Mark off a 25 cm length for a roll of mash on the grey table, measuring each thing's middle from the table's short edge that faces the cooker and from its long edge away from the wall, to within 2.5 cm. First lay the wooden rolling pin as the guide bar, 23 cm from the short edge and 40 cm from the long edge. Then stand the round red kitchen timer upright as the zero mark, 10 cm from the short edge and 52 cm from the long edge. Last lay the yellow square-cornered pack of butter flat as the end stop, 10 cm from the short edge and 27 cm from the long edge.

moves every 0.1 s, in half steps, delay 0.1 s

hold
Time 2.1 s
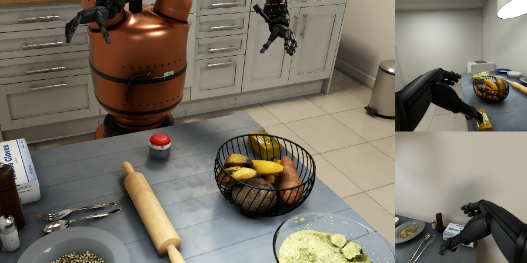C531 R433602534515559421408478467081t513490603i518589604m503590605r489590602e417518602 L567622584456557430436535568081t513510603i518411604m503411605r489410602e554539663

R500498500 L500498500
hold
Re492506508 Le495502505
Re486512515 Le490504508
Re483514518 Le487506509
Re481516520 Le485506511
Re478520521 Le483508512
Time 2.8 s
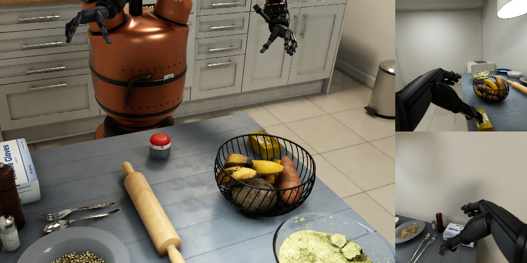C531 R433602534515559421408478467081t513490603i518589604m503590605r489590602e414521606 L567622584456557430436535568081t513510603i518411604m503411605r489410602e552541665

Re476522523 Le480510514
R500496500e475526525 L500496502e480512515
Re473530526 Le478514515
Re473532526 Le478516515
Re475534525 L498500500e477518517
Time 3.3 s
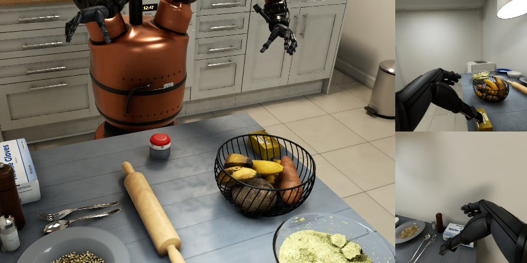C531 R433601534515559421408478467081t513490603i518589604m503590605r489590602e407528612 L567622584456557430436535568081t513510603i518411604m503411605r489410602e546544669

Re475534525 Le477518517
Re476536523 Le477520517
Re478538521 Le477520517
Re479538519 Le476522514
R500500500e481538520 Le476522514
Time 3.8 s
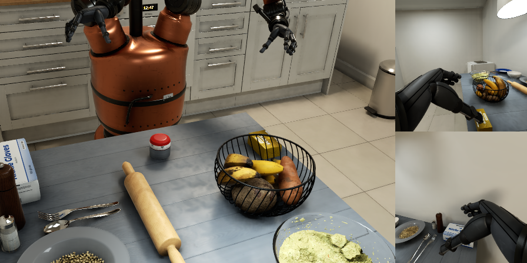C531 R433601534515559421408478467081t513490603i518589604m503590605r489590602e400538618 L567622584456557430436535568081t513510603i518411604m503411605r489410602e540550673

Re481540518 Le477524517
Re484536515 Le480522515
R500500502e487530511 L500500502e484520513
Re489524510 Le487516509
Re492520508 Le490514506
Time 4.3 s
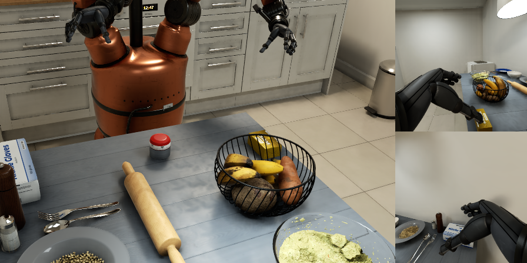C531 R433601535515559420408478467081t513490603i518589604m503590605r489590602e396547622 L567622584456557430436535568081t513510603i518411604m503411605r489410602e535556677

L500500500
R500502500e497510503 Le495508503
hold
R500500500
hold
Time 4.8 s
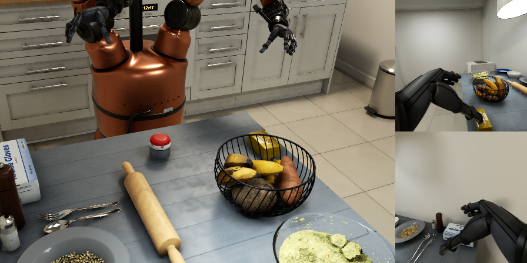C531 R433602535515559420408478467081t513490603i518589604m503590605r489590602e396550623 L567622584456556430436535568081t513510603i518411604m503411605r489410602e534557678

hold
R511514480502496500500
R525526459502494499500
R540538440504492499500
R549546428504490499500
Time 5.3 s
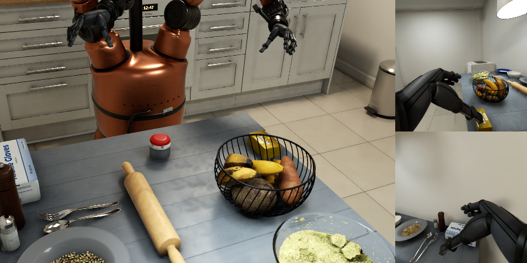C531 R436605529517560422409479464081t513490603i518589604m503590605r489590602e403550617 L567622584456557430436535568081t513510603i518411604m503411605r489410602e534557677

R553550421504488499500
R552552418507488498500
R551552420507486498500
R551554422504486499500
R551560422504486499500
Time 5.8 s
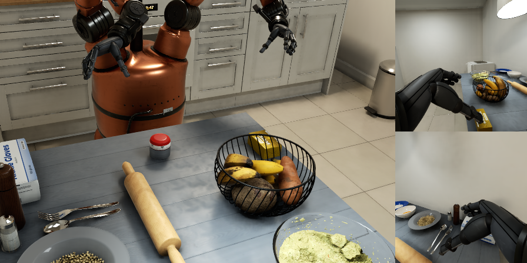C531 R451619507526564428413483453081t513490603i518589604m503590605r489590602e419557601 L567622584456557430436535568081t513510603i518411604m503411605r489410602e534557677

R550564424507488498500
R547568427507488498500
R546572431505486497500
R543576435504486499500
R540580438504488499500
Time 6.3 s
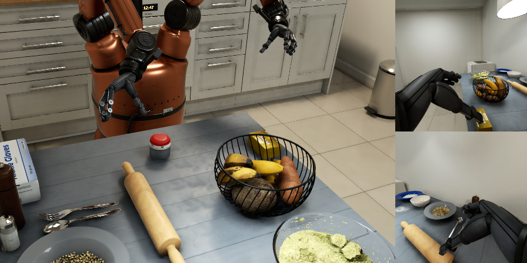C531 R464638488535567435419487442081t513490603i518589604m503590605r489590602e432573585 L567622584456557430436535568081t513510603i518411604m503411605r489410602e534557677

R537584443505488497500
R534582449505488497500
R528572455504488499500
R523560465504490499500
R517544475
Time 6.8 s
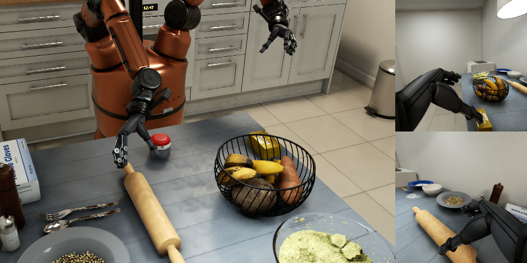C531 R473659474542570443426490434081t513490603i518589604m503590605r489590602e439593574 L567622584456557430436535568081t513510603i518411604m503411605r489410602e534557677

R510528484500496498500
R504512493500498500500
hold
hold
hold
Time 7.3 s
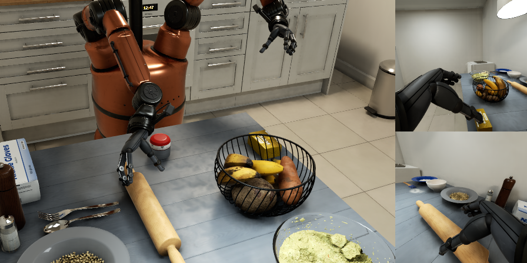C531 R475664471544571444427491432081t513490603i518589604m503590605r489590602e440597572 L567622584456557430436535568081t513510603i518411604m503411605r489410602e534557677

hold
hold
R501518486
R503540472
R506556468
R508558469500502498500
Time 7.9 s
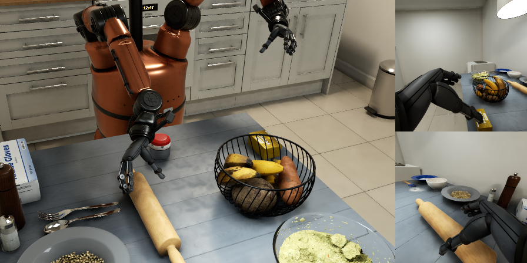C531 R476671467544571444427491432081t513490603i518589604m503590605r489590602e441606569 L567622584456557430436535568081t513510603i518411604m503411605r489410602e534557677

R508552475
R507542481
R508530485
R505524489
hold
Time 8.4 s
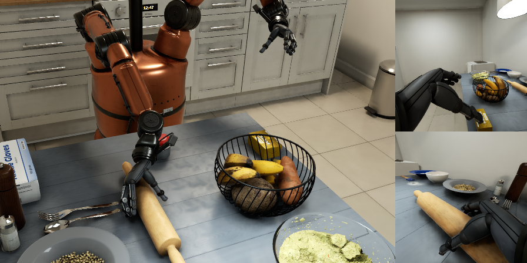C531 R478682461544570444427492432081t513490603i518589604m503590605r489590602e443623568 L567622584456557430436535568081t513510603i518411604m503411605r489410602e534557677

R500504498
hold
hold
Rt500505501i500495501m500495500r500495500
hold
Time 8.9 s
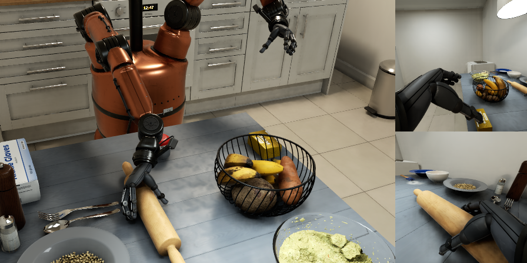C531 R478683461544570444427492432081t513491604i518587605m503588605r489589602e443624568 L567622584456557430436535568081t513510603i518411604m503411605r489410602e534557677

Rt500505501i500494501m500495500r500495500
Rt500506500i500495500m500495500r500495500
Ri500495500m500495500r500495500
Rt500505500i500496500m500495500r500495500
Rt500505500i500496500m500495500r500495500
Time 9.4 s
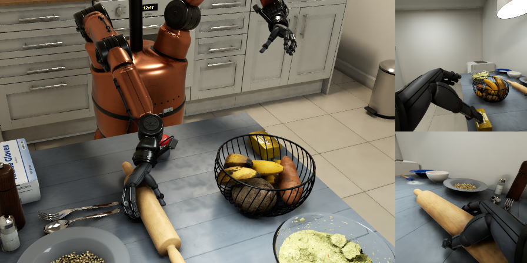C531 R478683461544570444427492432067t513500604i518579605m503580605r490580602e443624568 L567622584456557430436535568081t513510603i518411604m503411605r489410602e534557677

Rt500506500i500496500m500495500r500495500
Rt500505500i500501500m500495500r500495500
Rt500505500m500495500r500495500
Rt500505500i500501500m500495500r500495500
Rt500505500m500495500r500495500
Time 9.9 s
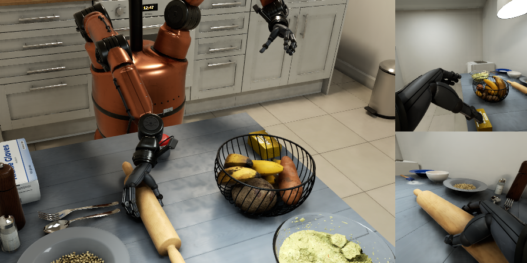C531 R478683461544570444427492432056t513507604i518579605m503573605r490572602e443624568 L567622584456557430436535568081t513510603i518411604m503411605r489410602e534557677

Rt499500500m500499500r500498500
Rt500512499i500493500m500497499
Rt501524496i500486500m500493499
Rt502533492i500481500m500490498
R500494500t502531493m500490498
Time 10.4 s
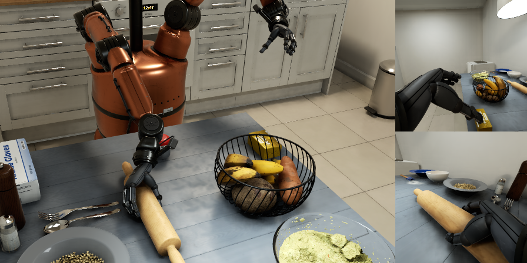C531 R478683461544570444427492433051t513512604i518577605m503572605r490570602e443624568 L567622584456557430436535568081t513510603i518411604m503411605r489410602e534557677

R501472504500496500500t502531492i500478499m501486498r500497500
R500444508500492500500i500477498
R499412512498490500500r500498500
R501396521498486500500
R503392530500478500500
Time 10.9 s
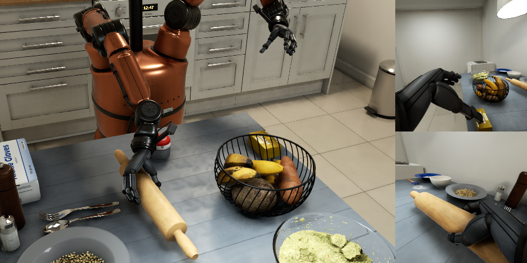C531 R479667464548570447432492427050t511512604i518576605m504572606r490567602e440607569 L567622584456557430436535568081t513510603i518411604m503411605r489410602e534557677

R501402537500470500500
R500418541500466500500
R499434543500464500500t506531492i499479499m500486497
R501446544500462500500
R501456544500462500500
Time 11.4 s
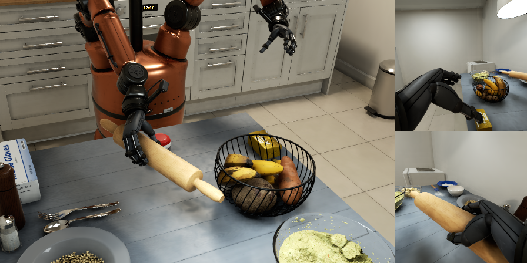C531 R480648475561571464458491410050t512512604i518577605m503572606r490567602e428585575 L567622584456557430436535568081t513510603i518411604m503411605r489410602e534557677

R502464542500464500500
R501470537500464500500
R501476535500462498500
R501482535500462498500
R501488535500462500500
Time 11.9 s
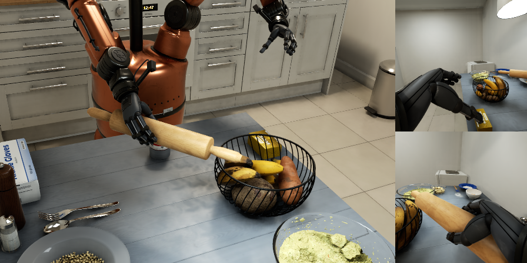C531 R481641486570571488491492401050t512512604i517577605m503571606r490567602e413581576 L567622584456557430436535568081t513510603i518411604m503411605r489410602e534557677

R502492533500464500500
R500496531500464498500
R500498531500462498500
R503502530500462500500
R505504530500464500500
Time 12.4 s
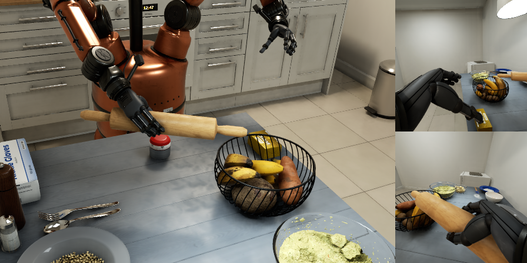C531 R481641496569571512525492404050t512512604i517577605m503571606r490567602e405584574 L567622584456557430436535568081t513510603i518411604m503411605r489410602e534557677

R504506532500464498500
R502508532500464498500
R503514530498464500500
R503526530500464500500
R502552525500470498500
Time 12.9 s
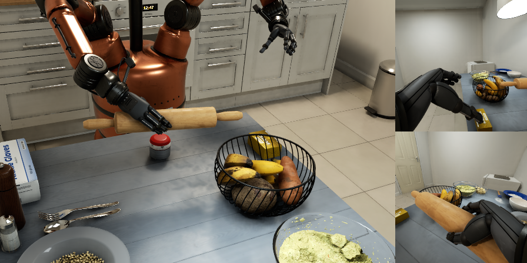C531 R482646505561571535556492417050t513512604i517577605m503571606r490567602e404591570 L567622584456557430436535568081t513510603i518411604m503411605r489410602e534557677

R501578519500478498500
R500592508
R501590502
R500578502500500500500
R498560501
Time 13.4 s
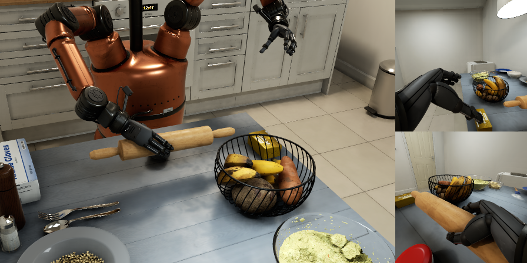C531 R483669507558571541564492424050t513512604i517576605m503571606r490567602e404606565 L567622584456557430436535568081t513510603i518411604m503411605r489410602e534557677

R498538500
R498524500
hold
R500500502
hold
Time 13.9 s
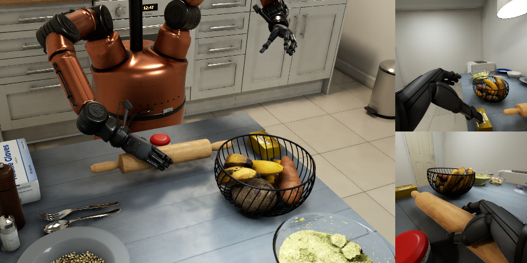C531 R482676507558571541564492423050t513512604i517576605m503571606r490567602e404611563 L567622584456557430436535568081t513510603i518411604m503411605r489410602e534557677

hold
hold
hold
R500494500
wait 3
R498506501
R498516501500500498500
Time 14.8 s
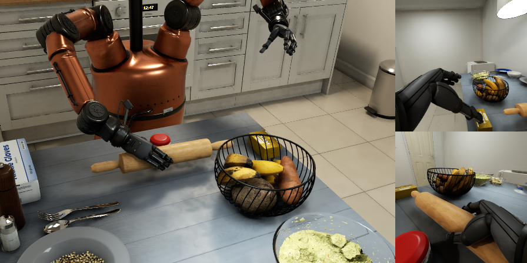C531 R483676507557571541564492423050t513512604i517576605m503571606r490567602e404611563 L567622584456557430436535568081t513510603i518411604m503411605r489410602e534557677

R500522500
R500522500
R500520502
R498514501
R498506500
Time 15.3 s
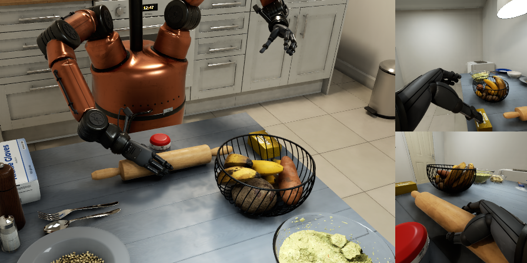C531 R483682507558570541564492423050t513512604i517576605m503571606r490567602e404616563 L567622584456557430436535568081t513510603i518411604m503411605r489410602e534557677

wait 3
R500498500t502516498i499489500m501493499
Rt500499500i500499500m500499500
Rt500498500i500502500m500502500r500502500
Rt500497500i500504500m500504500r500505500
Rt500487499i500510499m500511499r500513500
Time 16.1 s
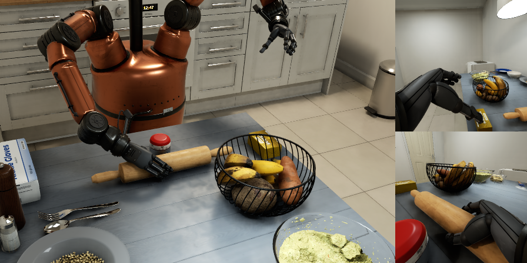C531 R483683507558570541564492423054t512509604i517578605m503573606r490568602e405617563 L567622584456557430436535568081t513510603i518411604m503411605r489410602e534557677

Rt501480499i500510499m500517500r500521500
Rt500482498
Rt500491499m500507500
hold
Rt500501500
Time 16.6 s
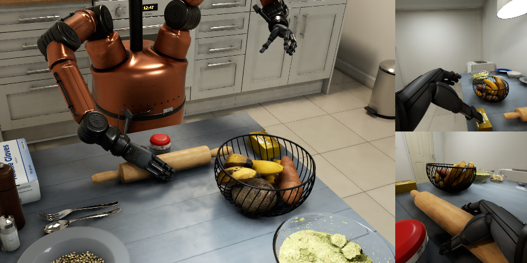C531 R482683507558570541564492423081t513488603i517589604m503590606r490590602e405617563 L567622584456557430436535568081t513510603i518411604m503411605r489410602e534557677

R500486502
R500460502
R499432504500504500500
R496414509500510500500
R494420517500520500500
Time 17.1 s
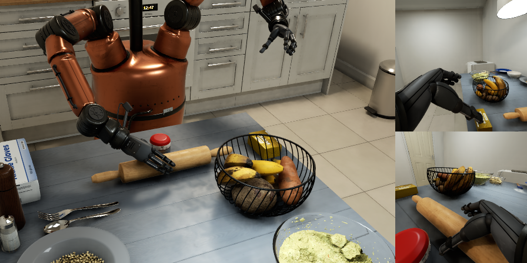C531 R482673508559570540562492422081t513490603i517589604m503590606r490590602e402606565 L567622584456557430436535568081t513510603i518411604m503411605r489410602e534557677

R490446524502530499500
R488470530504536499500
R488484532504536501500
R490492532504536501500
R489498534504536501500
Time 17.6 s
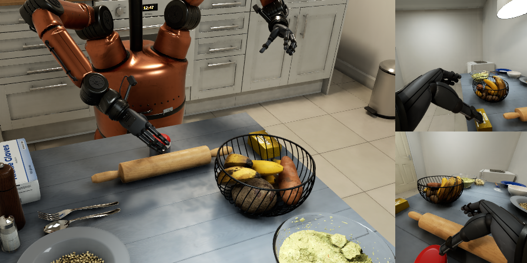C531 R480662514568570522537494407081t513490603i517589604m503590606r490590602e387596572 L567622584456556430436535568081t513510603i518411604m503411605r489410602e534557677

R487502534504536501500
R488500532502536500500e438564507
R488500530502538500500e453560505
R488500530502538500500e477544500
R490500532502538500500e495530497
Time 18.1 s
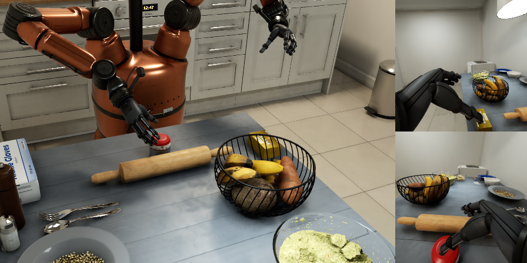C531 R477662523572570500503496400081t513490603i517589604m503590606r490590602e374609573 L567622584456557430436535568081t513510603i518411604m503411605r489410602e534557677

R492502533502538500500e504520493
R492504533504536501500e515514489
R492502531503536503500e524512486
R492502531503538503500
R492502531502536500500
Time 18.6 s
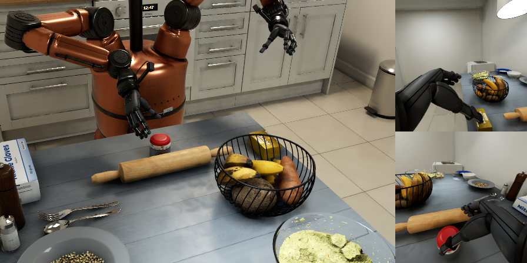C531 R475662530567571477469499405081t513490603i517589604m503590606r490590602e378613570 L567622584456557430436535568081t513510603i518411604m503411605r489410602e534557677

R491502529502532500500
R492502525501528502500
R495500519501522502500
R499500512502514500500
R498500508500508500500
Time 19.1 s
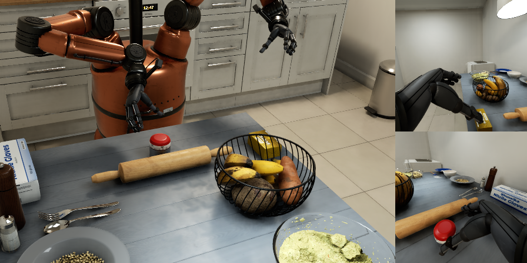C531 R472663536559571462446500416081t513490603i517589604m503590606r490590602e386614567 L567622584456557430436535568081t513510603i518411604m503411605r489410602e534557677

R499500506500506500500
hold
R500500500500502500500
hold
hold
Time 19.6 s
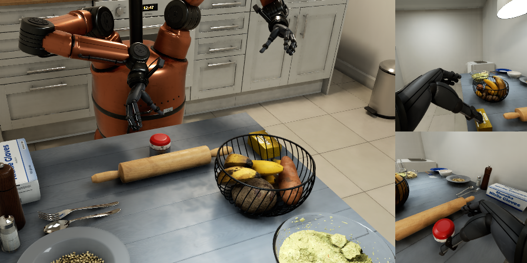C531 R472663537557571459442500418081t513490603i517589604m503590606r490590602e387614567 L567622584456557430436535568081t513510603i518411604m503411605r489410602e534557677

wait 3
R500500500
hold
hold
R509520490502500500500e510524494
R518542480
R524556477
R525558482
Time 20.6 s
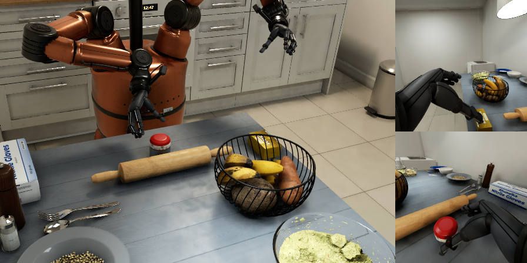C531 R475670534557572460442500418081t513490603i517589604m503590606r490590602e391620565 L567622584456557430436535568081t513510603i518411604m503411605r489410602e534557677

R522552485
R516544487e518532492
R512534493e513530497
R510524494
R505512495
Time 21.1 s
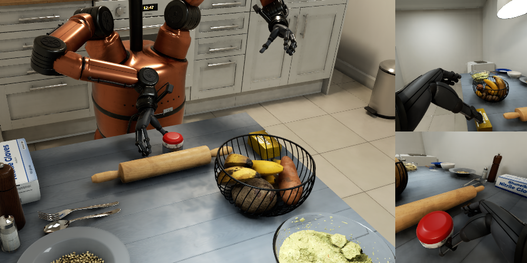C531 R480681531557572460442500418081t513489603i517589604m503590606r490590602e396628563 L567622584456557430436535568081t513510603i518411604m503411605r489410602e534557677

hold
hold
R495476503
R492450506
R493424511500502500500e489452503
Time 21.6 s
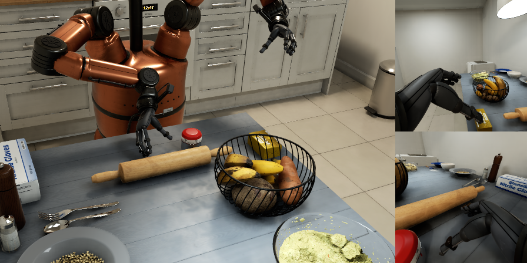C531 R479677531557571460442500418081t513489603i517589604m503590606r490590602e395625564 L567622584456557430436535568081t513510603i518411604m503411605r489410602e534557677

R500416515500506500500e500454502
R527440523500516502500e550476492
R554474532500528502500e601500484
R566502533500532500500e622500490
R561524528500528500500e618494499
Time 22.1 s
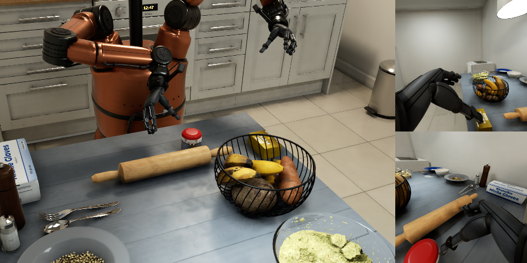C531 R488665537549572450429500430081t513489603i517589604m503590606r490590602e411619562 L567622584456557430436535568081t513510603i518411604m503411605r489410602e534557678

R540544512500518500500e585488505
R521556497e552486507
R509556490
R507546487500500502500
R508546485
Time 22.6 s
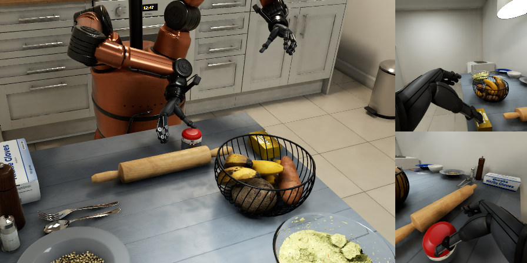C531 R494676537546570446423501436081t525481599i517589604m503590606r490590602e425619563 L567622585456556430436535568081t513510603i518411604m503411605r489410602e533558678

R507544487t489510505
R502534490500500506500t482514507
Rt476517508
Rt475519509
Rt472521508
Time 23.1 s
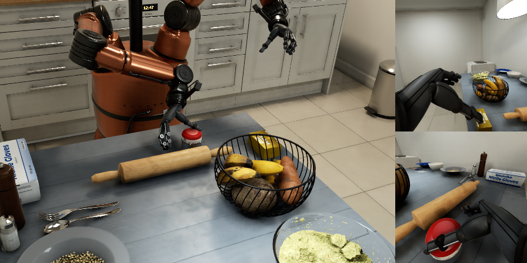C531 R496679536548569447424503435081t536480597i517589604m503590606r490590602e425621563 L567622585456556430436535568081t513510603i518411604m503411605r489410602e534558678

Rt469522508
Rt467523507
Rt464523507
R497514495t464524507
R505498495t464525506
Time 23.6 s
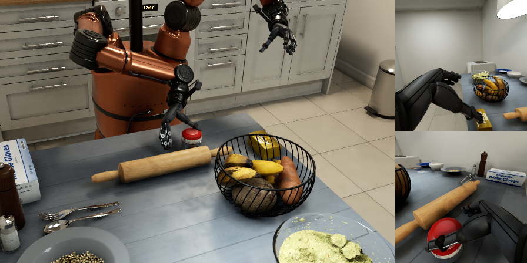C531 R497678536549569447424504435081t533482599i517589604m503590606r490590602e425620563 L567622585456556430436535568081t513510603i518411604m503411605r489410602e534558678

R509480498t465525505
R507460504t468524503
R502456517497496512500t471522499
R501466535497490512500t481514497e509460506
R499480543498488508500t489504497e512460509
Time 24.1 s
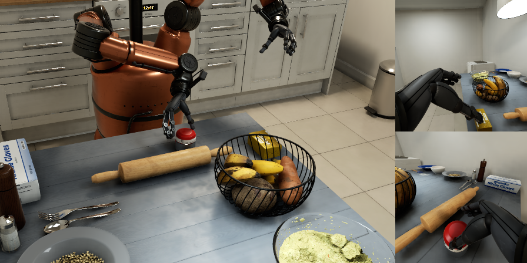C531 R499669540546572448426499433069t493508603i517589604m503590606r490590602e428612564 L567622584456557430436535568081t513510603i518411604m503411605r489410602e534558678

R499490537499490506500t513486501e507474506
R498496522t520482502 L500502500
R500496508500498502500t519485501
hold
R500500502
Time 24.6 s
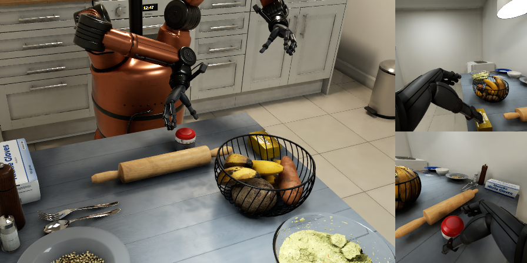C531 R499667545546573449429497430081t511491604i517589604m503590606r490590602e429609565 L567622584456557430436535568081t513510603i518411604m503411605r489410602e534557677

Rt501499500
R493508496500500498500t501499500
R485522486501498494500
R484536482502498492500
R496546484
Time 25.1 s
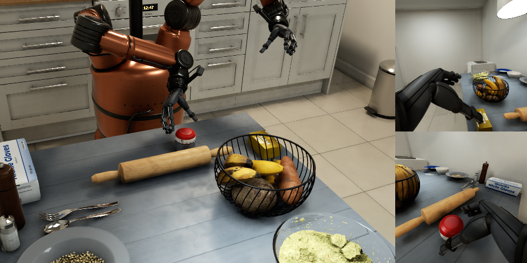C531 R496672543549572451429500429081t513489603i517589604m503590606r490590602e426611564 L567622584456557430436535568081t513510603i518411604m503411605r489410602e534557677

R507546487
R511538488
R509530490e509528498
R508524492
R505516495
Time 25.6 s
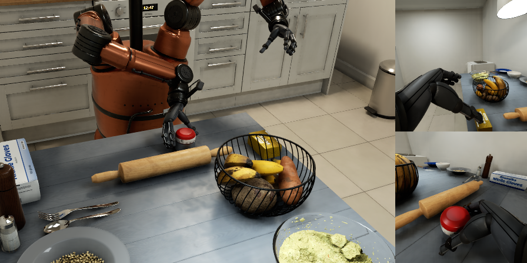C531 R499682540549572451429500429081t513489603i517589604m503590606r490590602e428618564 L567622584456557430436535568081t513510603i518411604m503411605r489410602e534557677

R502506499
hold
hold
Rt500506501i500495501m501495499r500495500
hold
Rt500506501i500494501m500495500r500496500
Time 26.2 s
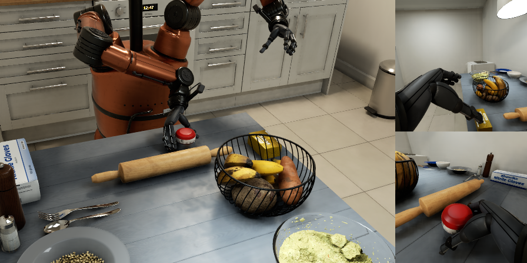C531 R499682540550571451429500429080t513493604i517585605m504586605r490586602e429619564 L567622584456557430436535568081t513510603i518411604m503411605r489410602e534557677

Ri500495500m500494500r500496500
Ri500495500m500494500r500496500
Rt500496500i501496500m500495500r500496500
Ri501496500m500494501r500496500
Ri500496500r500496500
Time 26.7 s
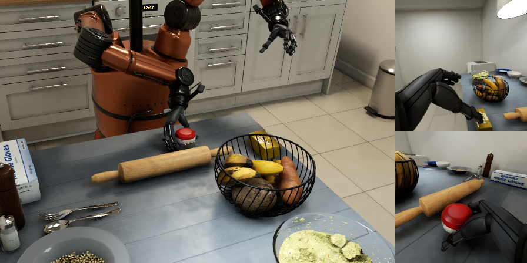C531 R499682540550571451429500429072t513493604i518577606m503578605r490580602e429619564 L567622584456557430436535568081t513510603i518411604m503411605r489410602e534557677

Ri500496500m500495500r500495500
Ri500496500m500500499r500495500
Ri500496500r500495500
Ri500496500m500502500r500495500
Rt500507502i500499500m500498500r500495500
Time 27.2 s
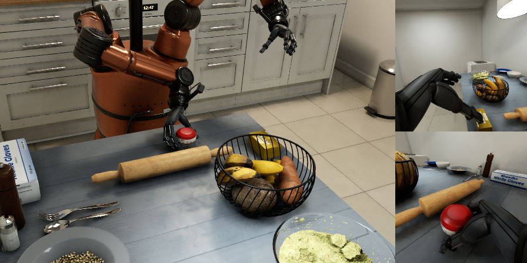C531 R499682540550571451429500429070t513491604i518572605m503576605r490573602e429619564 L567622584456557430436535568081t513510603i518411604m503411605r489410602e534557677

Rt500513503i500496500m500495500
Rt500519503i500493500m500494500
Rt500516502i500492500m500495500
R492488498t501514501i499490500m500495500r500498500
R483468496t501511500i499489499m500494499
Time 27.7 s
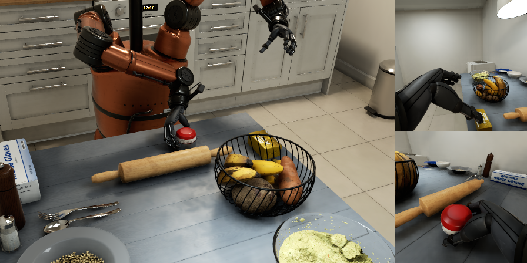C531 R498682540549572451429500429057t512503606i518572606m503573605r490570602e428618563 L567622584456557430436535568081t513510603i518411604m503411605r489410602e534557677

R464452489i499488499r500497500
R440450485m500494499
R421464480t501512500i500488499m500494499r500497500e415460501
R409486477e408474504
R405502474e409480508
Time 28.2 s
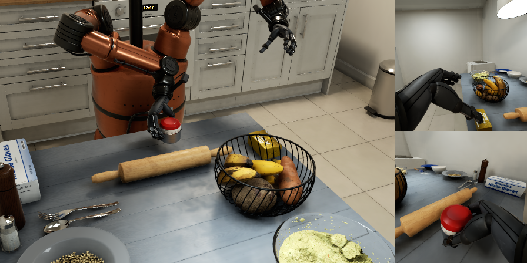C531 R481673535550572451429500429056t513501605i518569606m503570605r490567602e410608564 L567622584456556430436535568081t513510603i518411604m503411605r489410602e534557677

R405508474e414482513
R405508474
R403508475t500515501i500490499
R411508477
R421508480e435490527
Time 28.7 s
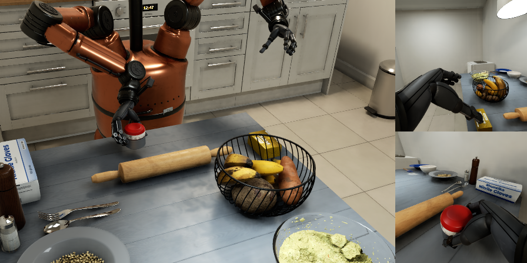C531 R458675529549572451430500429056t513501605i518569606m503570605r490567602e392604568 L567622584456557430436535568081t513510603i518411604m503411605r489410602e534557677

R434506483
R450504487
R465500491
R479500495
R488500497
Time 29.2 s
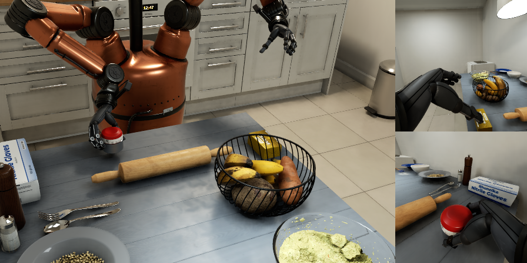C531 R444676525549572451430500429056t513501605i518569606m503570605r490567602e379600574 L567622584456557430436535568081t513510603i518411604m503411605r489410602e534557677

hold
hold
hold
R500510498
R499524496499500498500
R500528494
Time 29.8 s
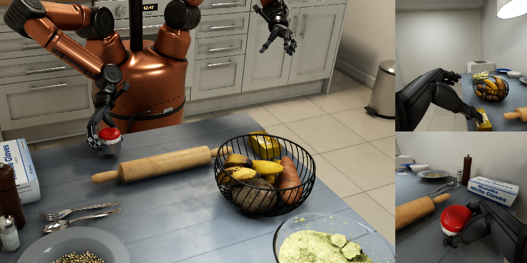C531 R444678525550572451430500429056t512501605i518569606m503570605r490567602e378602573 L567622584456557430436535568081t513510603i518411604m503411605r489410602e534557677

R497524495
R498512500
hold
hold
hold
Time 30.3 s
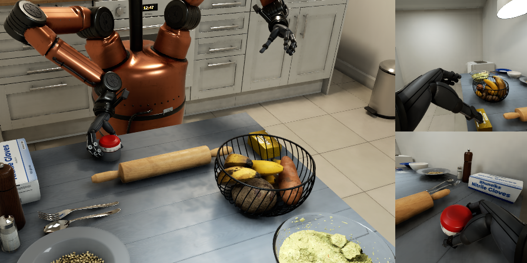C531 R443682524550571450430500429056t512501605i518569606m503570605r490567602e378605572 L567622584456557430436535568081t513510603i518411604m503411605r489410602e534557677

R500500500t500511500i499493499m500497500 L496506493501492502500
Rt500504500i500498500m500499500r500499500 L492516482503482505500
Rt500499500i500501500m500501500r500501500 L487522472502474507500
Rt500497500i500503500m500503500r500504500 L484528465504468509500
Rt500495500i500505500m500505500r500506500 L483532463506466510500
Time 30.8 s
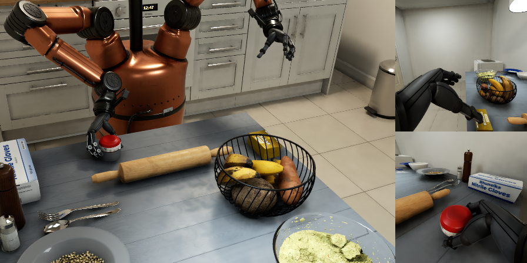C531 R443683524550571450429500429060t512499605i518571606m503572605r490568602e379605572 L565627578467556424423530556081t513510603i518411604m503410605r489410602e534557675

Rt501492499i500517499m500517500r500522500 L482534465506466510500
Rt501492498i500515499m500516500 L484534465503466511500
Rr500515499 L486534466503464511500
Rt500498499i500504499r500504499 L486536467505464512500
L486538467506464510500
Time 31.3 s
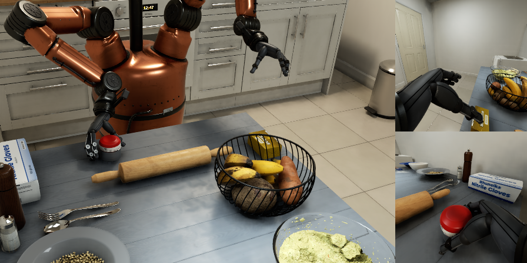C531 R443683524550571450429500429081t513489603i518588605m503589605r490591602e379605572 L561636569486557419407519530081t513510603i518411604m503410605r489410602e534559663

L487538470506464510500
R500496500 L489540470505464512500
R500478502 L488540472505462512500
R498454501 L488540472506462510500
R493432502e489442528 L488542474506464510500
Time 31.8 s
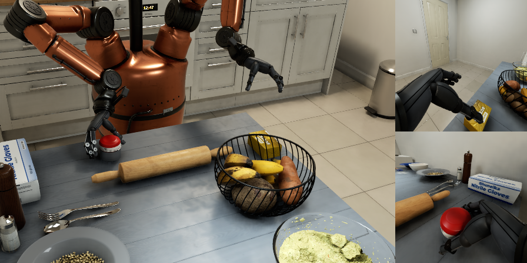C531 R443678524550571450429500429081t513490603i518589604m503589605r490590602e378601574 L558647561508561421400510498081t513510603i518411604m503410605r489410602e530564645

R485420500e486430540 L489544477506466510500
R467420492e480422553 L489544479504466509500
R452426486e476424562 L490542481504466509500
R441440481 L492536483504472509500
R441452479 L493530488504478507500
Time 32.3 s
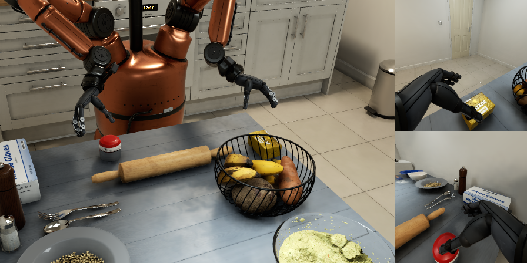C531 R433659521550571450429500429081t513490603i518589604m503589605r490590602e373582588 L557659555525566429405502469081t513510603i518411604m503410605r489410602e526572629

R449462481 L494522490503484505500
R458470485 L498514493501490502500
R469478490 L499506498500494502500
R481486493 L500500500
R493492496 L500498500500500500500
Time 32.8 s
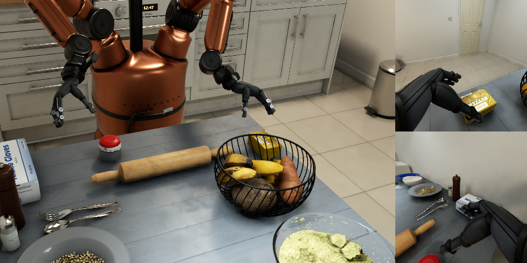C531 R423651518550571451430500429081t513490603i518589604m503589605r490590602e371574597 L556662554529567432408500460081t513510603i518411604m503410605r489410602e524575625

hold
hold
R500500502
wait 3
L509520488
L517542473
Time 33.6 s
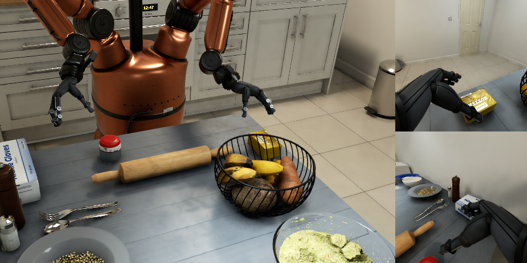C531 R423651518550571450429500429081t513490603i518589604m503589605r490590602e371573597 L556662553529567432408500460081t513510603i518411604m503410605r489410602e525577624

L519558466
L517562465
L513556472
L511546480
L508534485
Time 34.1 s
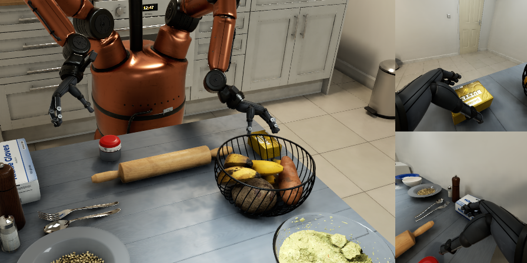C531 R423651517550571451429500429081t513490603i518589604m503589605r490590602e371573597 L561678545529568432408500460081t513510603i518411604m503410605r489410602e526590615

L505526489
L503514495
hold
L500500500
hold
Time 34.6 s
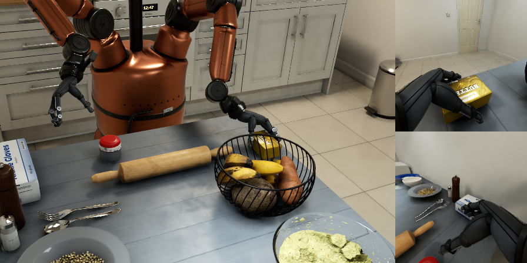C531 R423651518550571450429500429081t513490603i518589604m503589605r490590602e371573597 L562682543529567432408500460081t513510603i518411604m503410605r489410602e526594613

hold
Lt500498501i500502501m500502500
Lt500496501i500505501m500505500
Lt500496501m500505500
Lt500493500i500505500m500505500
Lt500494500i500505500m500505500
Lt500495500i500505500m500505500
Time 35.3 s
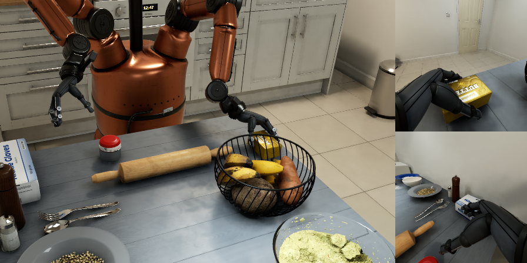C531 R423651517550571450429500429081t513490603i518589604m503589605r490590602e371573597 L562682543529567432408500461071t513502604i518419605m503417605r489410602e526594613

Lt500495500i500505500m500505500
Lt500494500i500505500m500505500
Li500505500m500505500
Lt500495500i500499500m500505500
Lt500499500i500501500m500501500
Lt500490500i500506500m500502500r500501500
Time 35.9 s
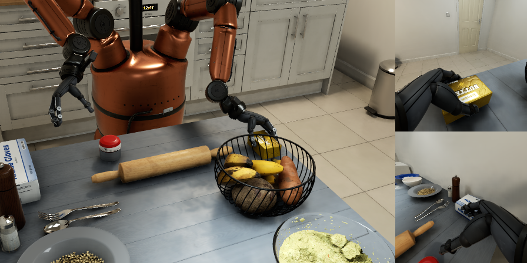C531 R423651517550571450429500429081t513490603i518589604m503589605r490590602e371573597 L562682543529567432408500460059t513496604i518424605m503424605r489410602e526594613

Lt501482499i500511500m500505500r500503501
Lt501476498i500513500m500507500r500503501
Lt501478498m500507499r500503501
L500480500t501477497i500514500m500508499r500501500
L500452500
L496420501r500501500
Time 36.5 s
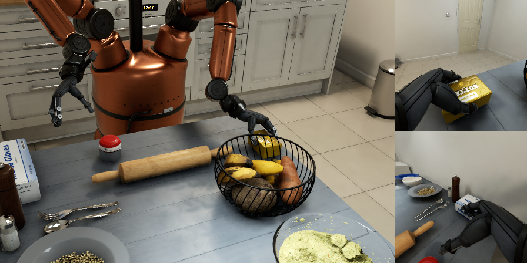C531 R423651517550571451429500429081t513490603i518589604m503589605r490590602e371573597 L562678543529568432408500460057t512493605i518424605m503424605r490413603e526591615

L487400503
L459416508
L423448511
L398478513
L391492514
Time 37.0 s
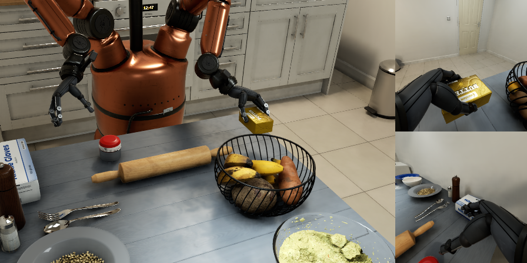C531 R423651517550571450429500429081t513490603i518589604m503589605r490590602e371573597 L547661545529567432408500460057t512493605i518424605m503424605r490414603e519578620

L391498516
L391500516
L389500513
L391500514
L393506514t503478497m500509499r500501500
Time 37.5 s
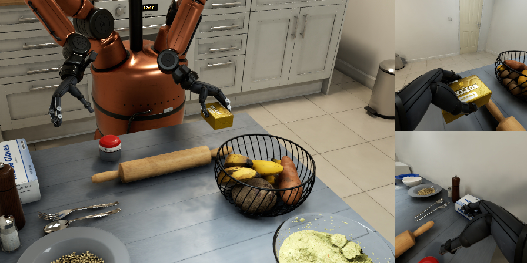C531 R423651517550571451429500429081t513490603i518589604m503589605r490590602e371573597 L517661549530567432408500460057t512493605i518424605m503424605r490414603e505577616

L399516516
L425536510
L459556506
L487556503501500502500
L496540501
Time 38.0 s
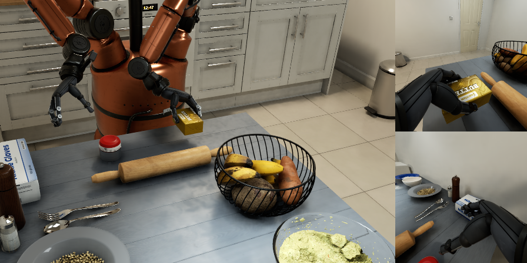C531 R423651517550571451429500429081t513490603i518589604m503589605r490590602e371573597 L501672551529568432408500460057t513493605i518424605m503424605r490415603e495585610

L500522500
hold
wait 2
L500498502
hold
hold
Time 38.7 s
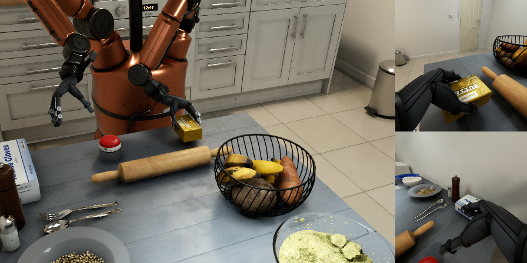C531 R423651517550571450429500429081t513490603i518589604m503589605r490590602e371573597 L501675551529568432408500460057t513493605i518424605m503424605r490415603e494587608

L500508502
L500520502i499515499r500501500
L501524502500500498500
L501524502e501522490
L500520502
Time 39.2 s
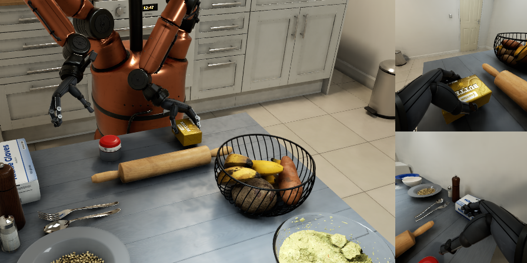C531 R423651517550571451429500429081t513490603i518589604m503589605r490590602e371573597 L501680551529568432408501461057t513493605i517424605m503424605r490416603e494590606

R500498500 L500516502
hold
L500502502
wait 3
Lt500489500i500507501m500504500
Lt499500500i499500500m500501500
Lt500502500i500498500m500498500r500498500
L500502500t500504500i500496500m500496500r500497500
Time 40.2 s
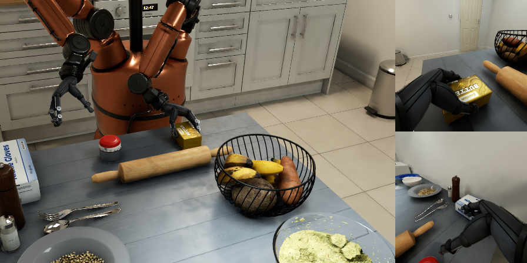C531 R423651517550571450429500429081t513490603i518589604m503589605r490590602e371573597 L501682551529568433408501461060t513496605i517423605m503423605r490415603e494592606

Lt500511500i500491500m500489500r500496500
Lt500516498i500490500m500488500r500496499
Lt500511498i500494500
L500498500498500500500i500497499r500498499
hold
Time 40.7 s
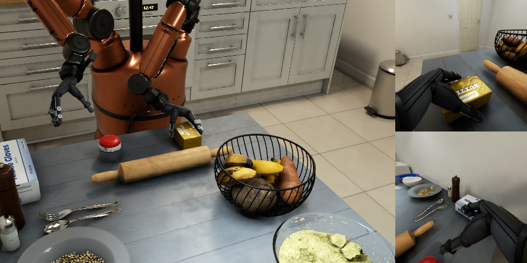C531 R423651517550571450429500429081t513490603i518589604m503589605r490590602e371573597 L501682551529567432408501461081t513511603i517412605m503410605r490410602e494592606

hold
hold
Lr500501500
Lt499500500
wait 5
L500488502
L500468502
L500444506
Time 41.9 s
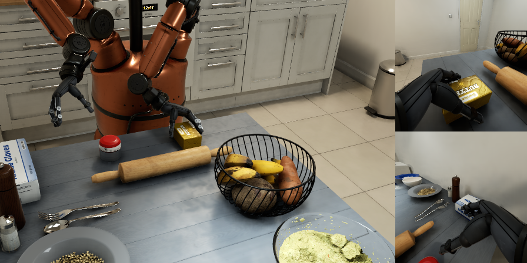C531 R423651517550571451429500429081t513490603i518589604m503589605r490590602e371573597 L501681551529567432408501461081t513511603i517411604m503410605r490410602e494590607

L503424511
L511418521
L526424535
L538434545
L542446548
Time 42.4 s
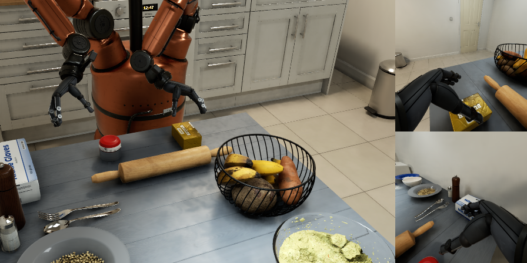C531 R423651517550571451429500429081t513490603i518589604m503589605r490590602e371573597 L505661557529567432408500461081t512511603i517411604m503410605r490410602e500574618

L539458543
L534468536
L526476527
L518484519
L510490511
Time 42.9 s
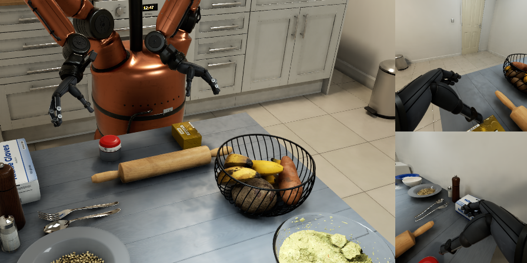C531 R423651517550571450429500429081t513490603i518589604m503589605r490590602e371573597 L513652567529567432408500461081t512511603i517411604m503410605r490410602e506565628

hold
hold
hold
L500500502500502500500
hold
L500498500
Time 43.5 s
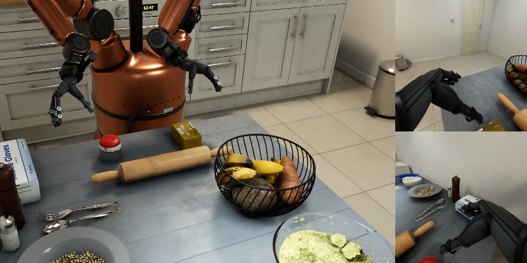C531 R423651517550571450429500429081t513490603i518589604m503589605r490590602e371573597 L514651568529567432408500461081t512511603i517411604m503410605r490410602e507565629

hold
hold
hold
hold
hold
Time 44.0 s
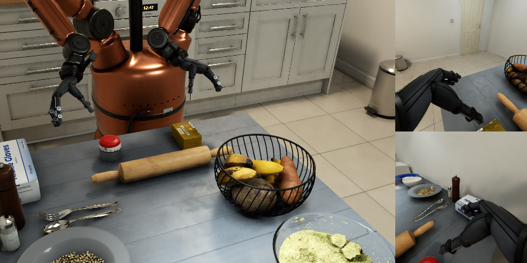C531 R423651517550571450429500429081t513490603i518589604m503589605r490590602e371573598 L514651568529567432408500461081t512511603i517411604m503410605r490410602e507565629

hold
hold
hold
hold
hold
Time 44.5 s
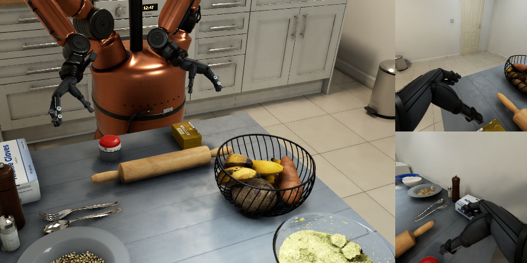C531 R423651517550571450429500429081t513490603i518589604m503589605r490590602e371573597 L514651568529567432408500461081t512511603i517411604m503410605r490410602e507565629

done
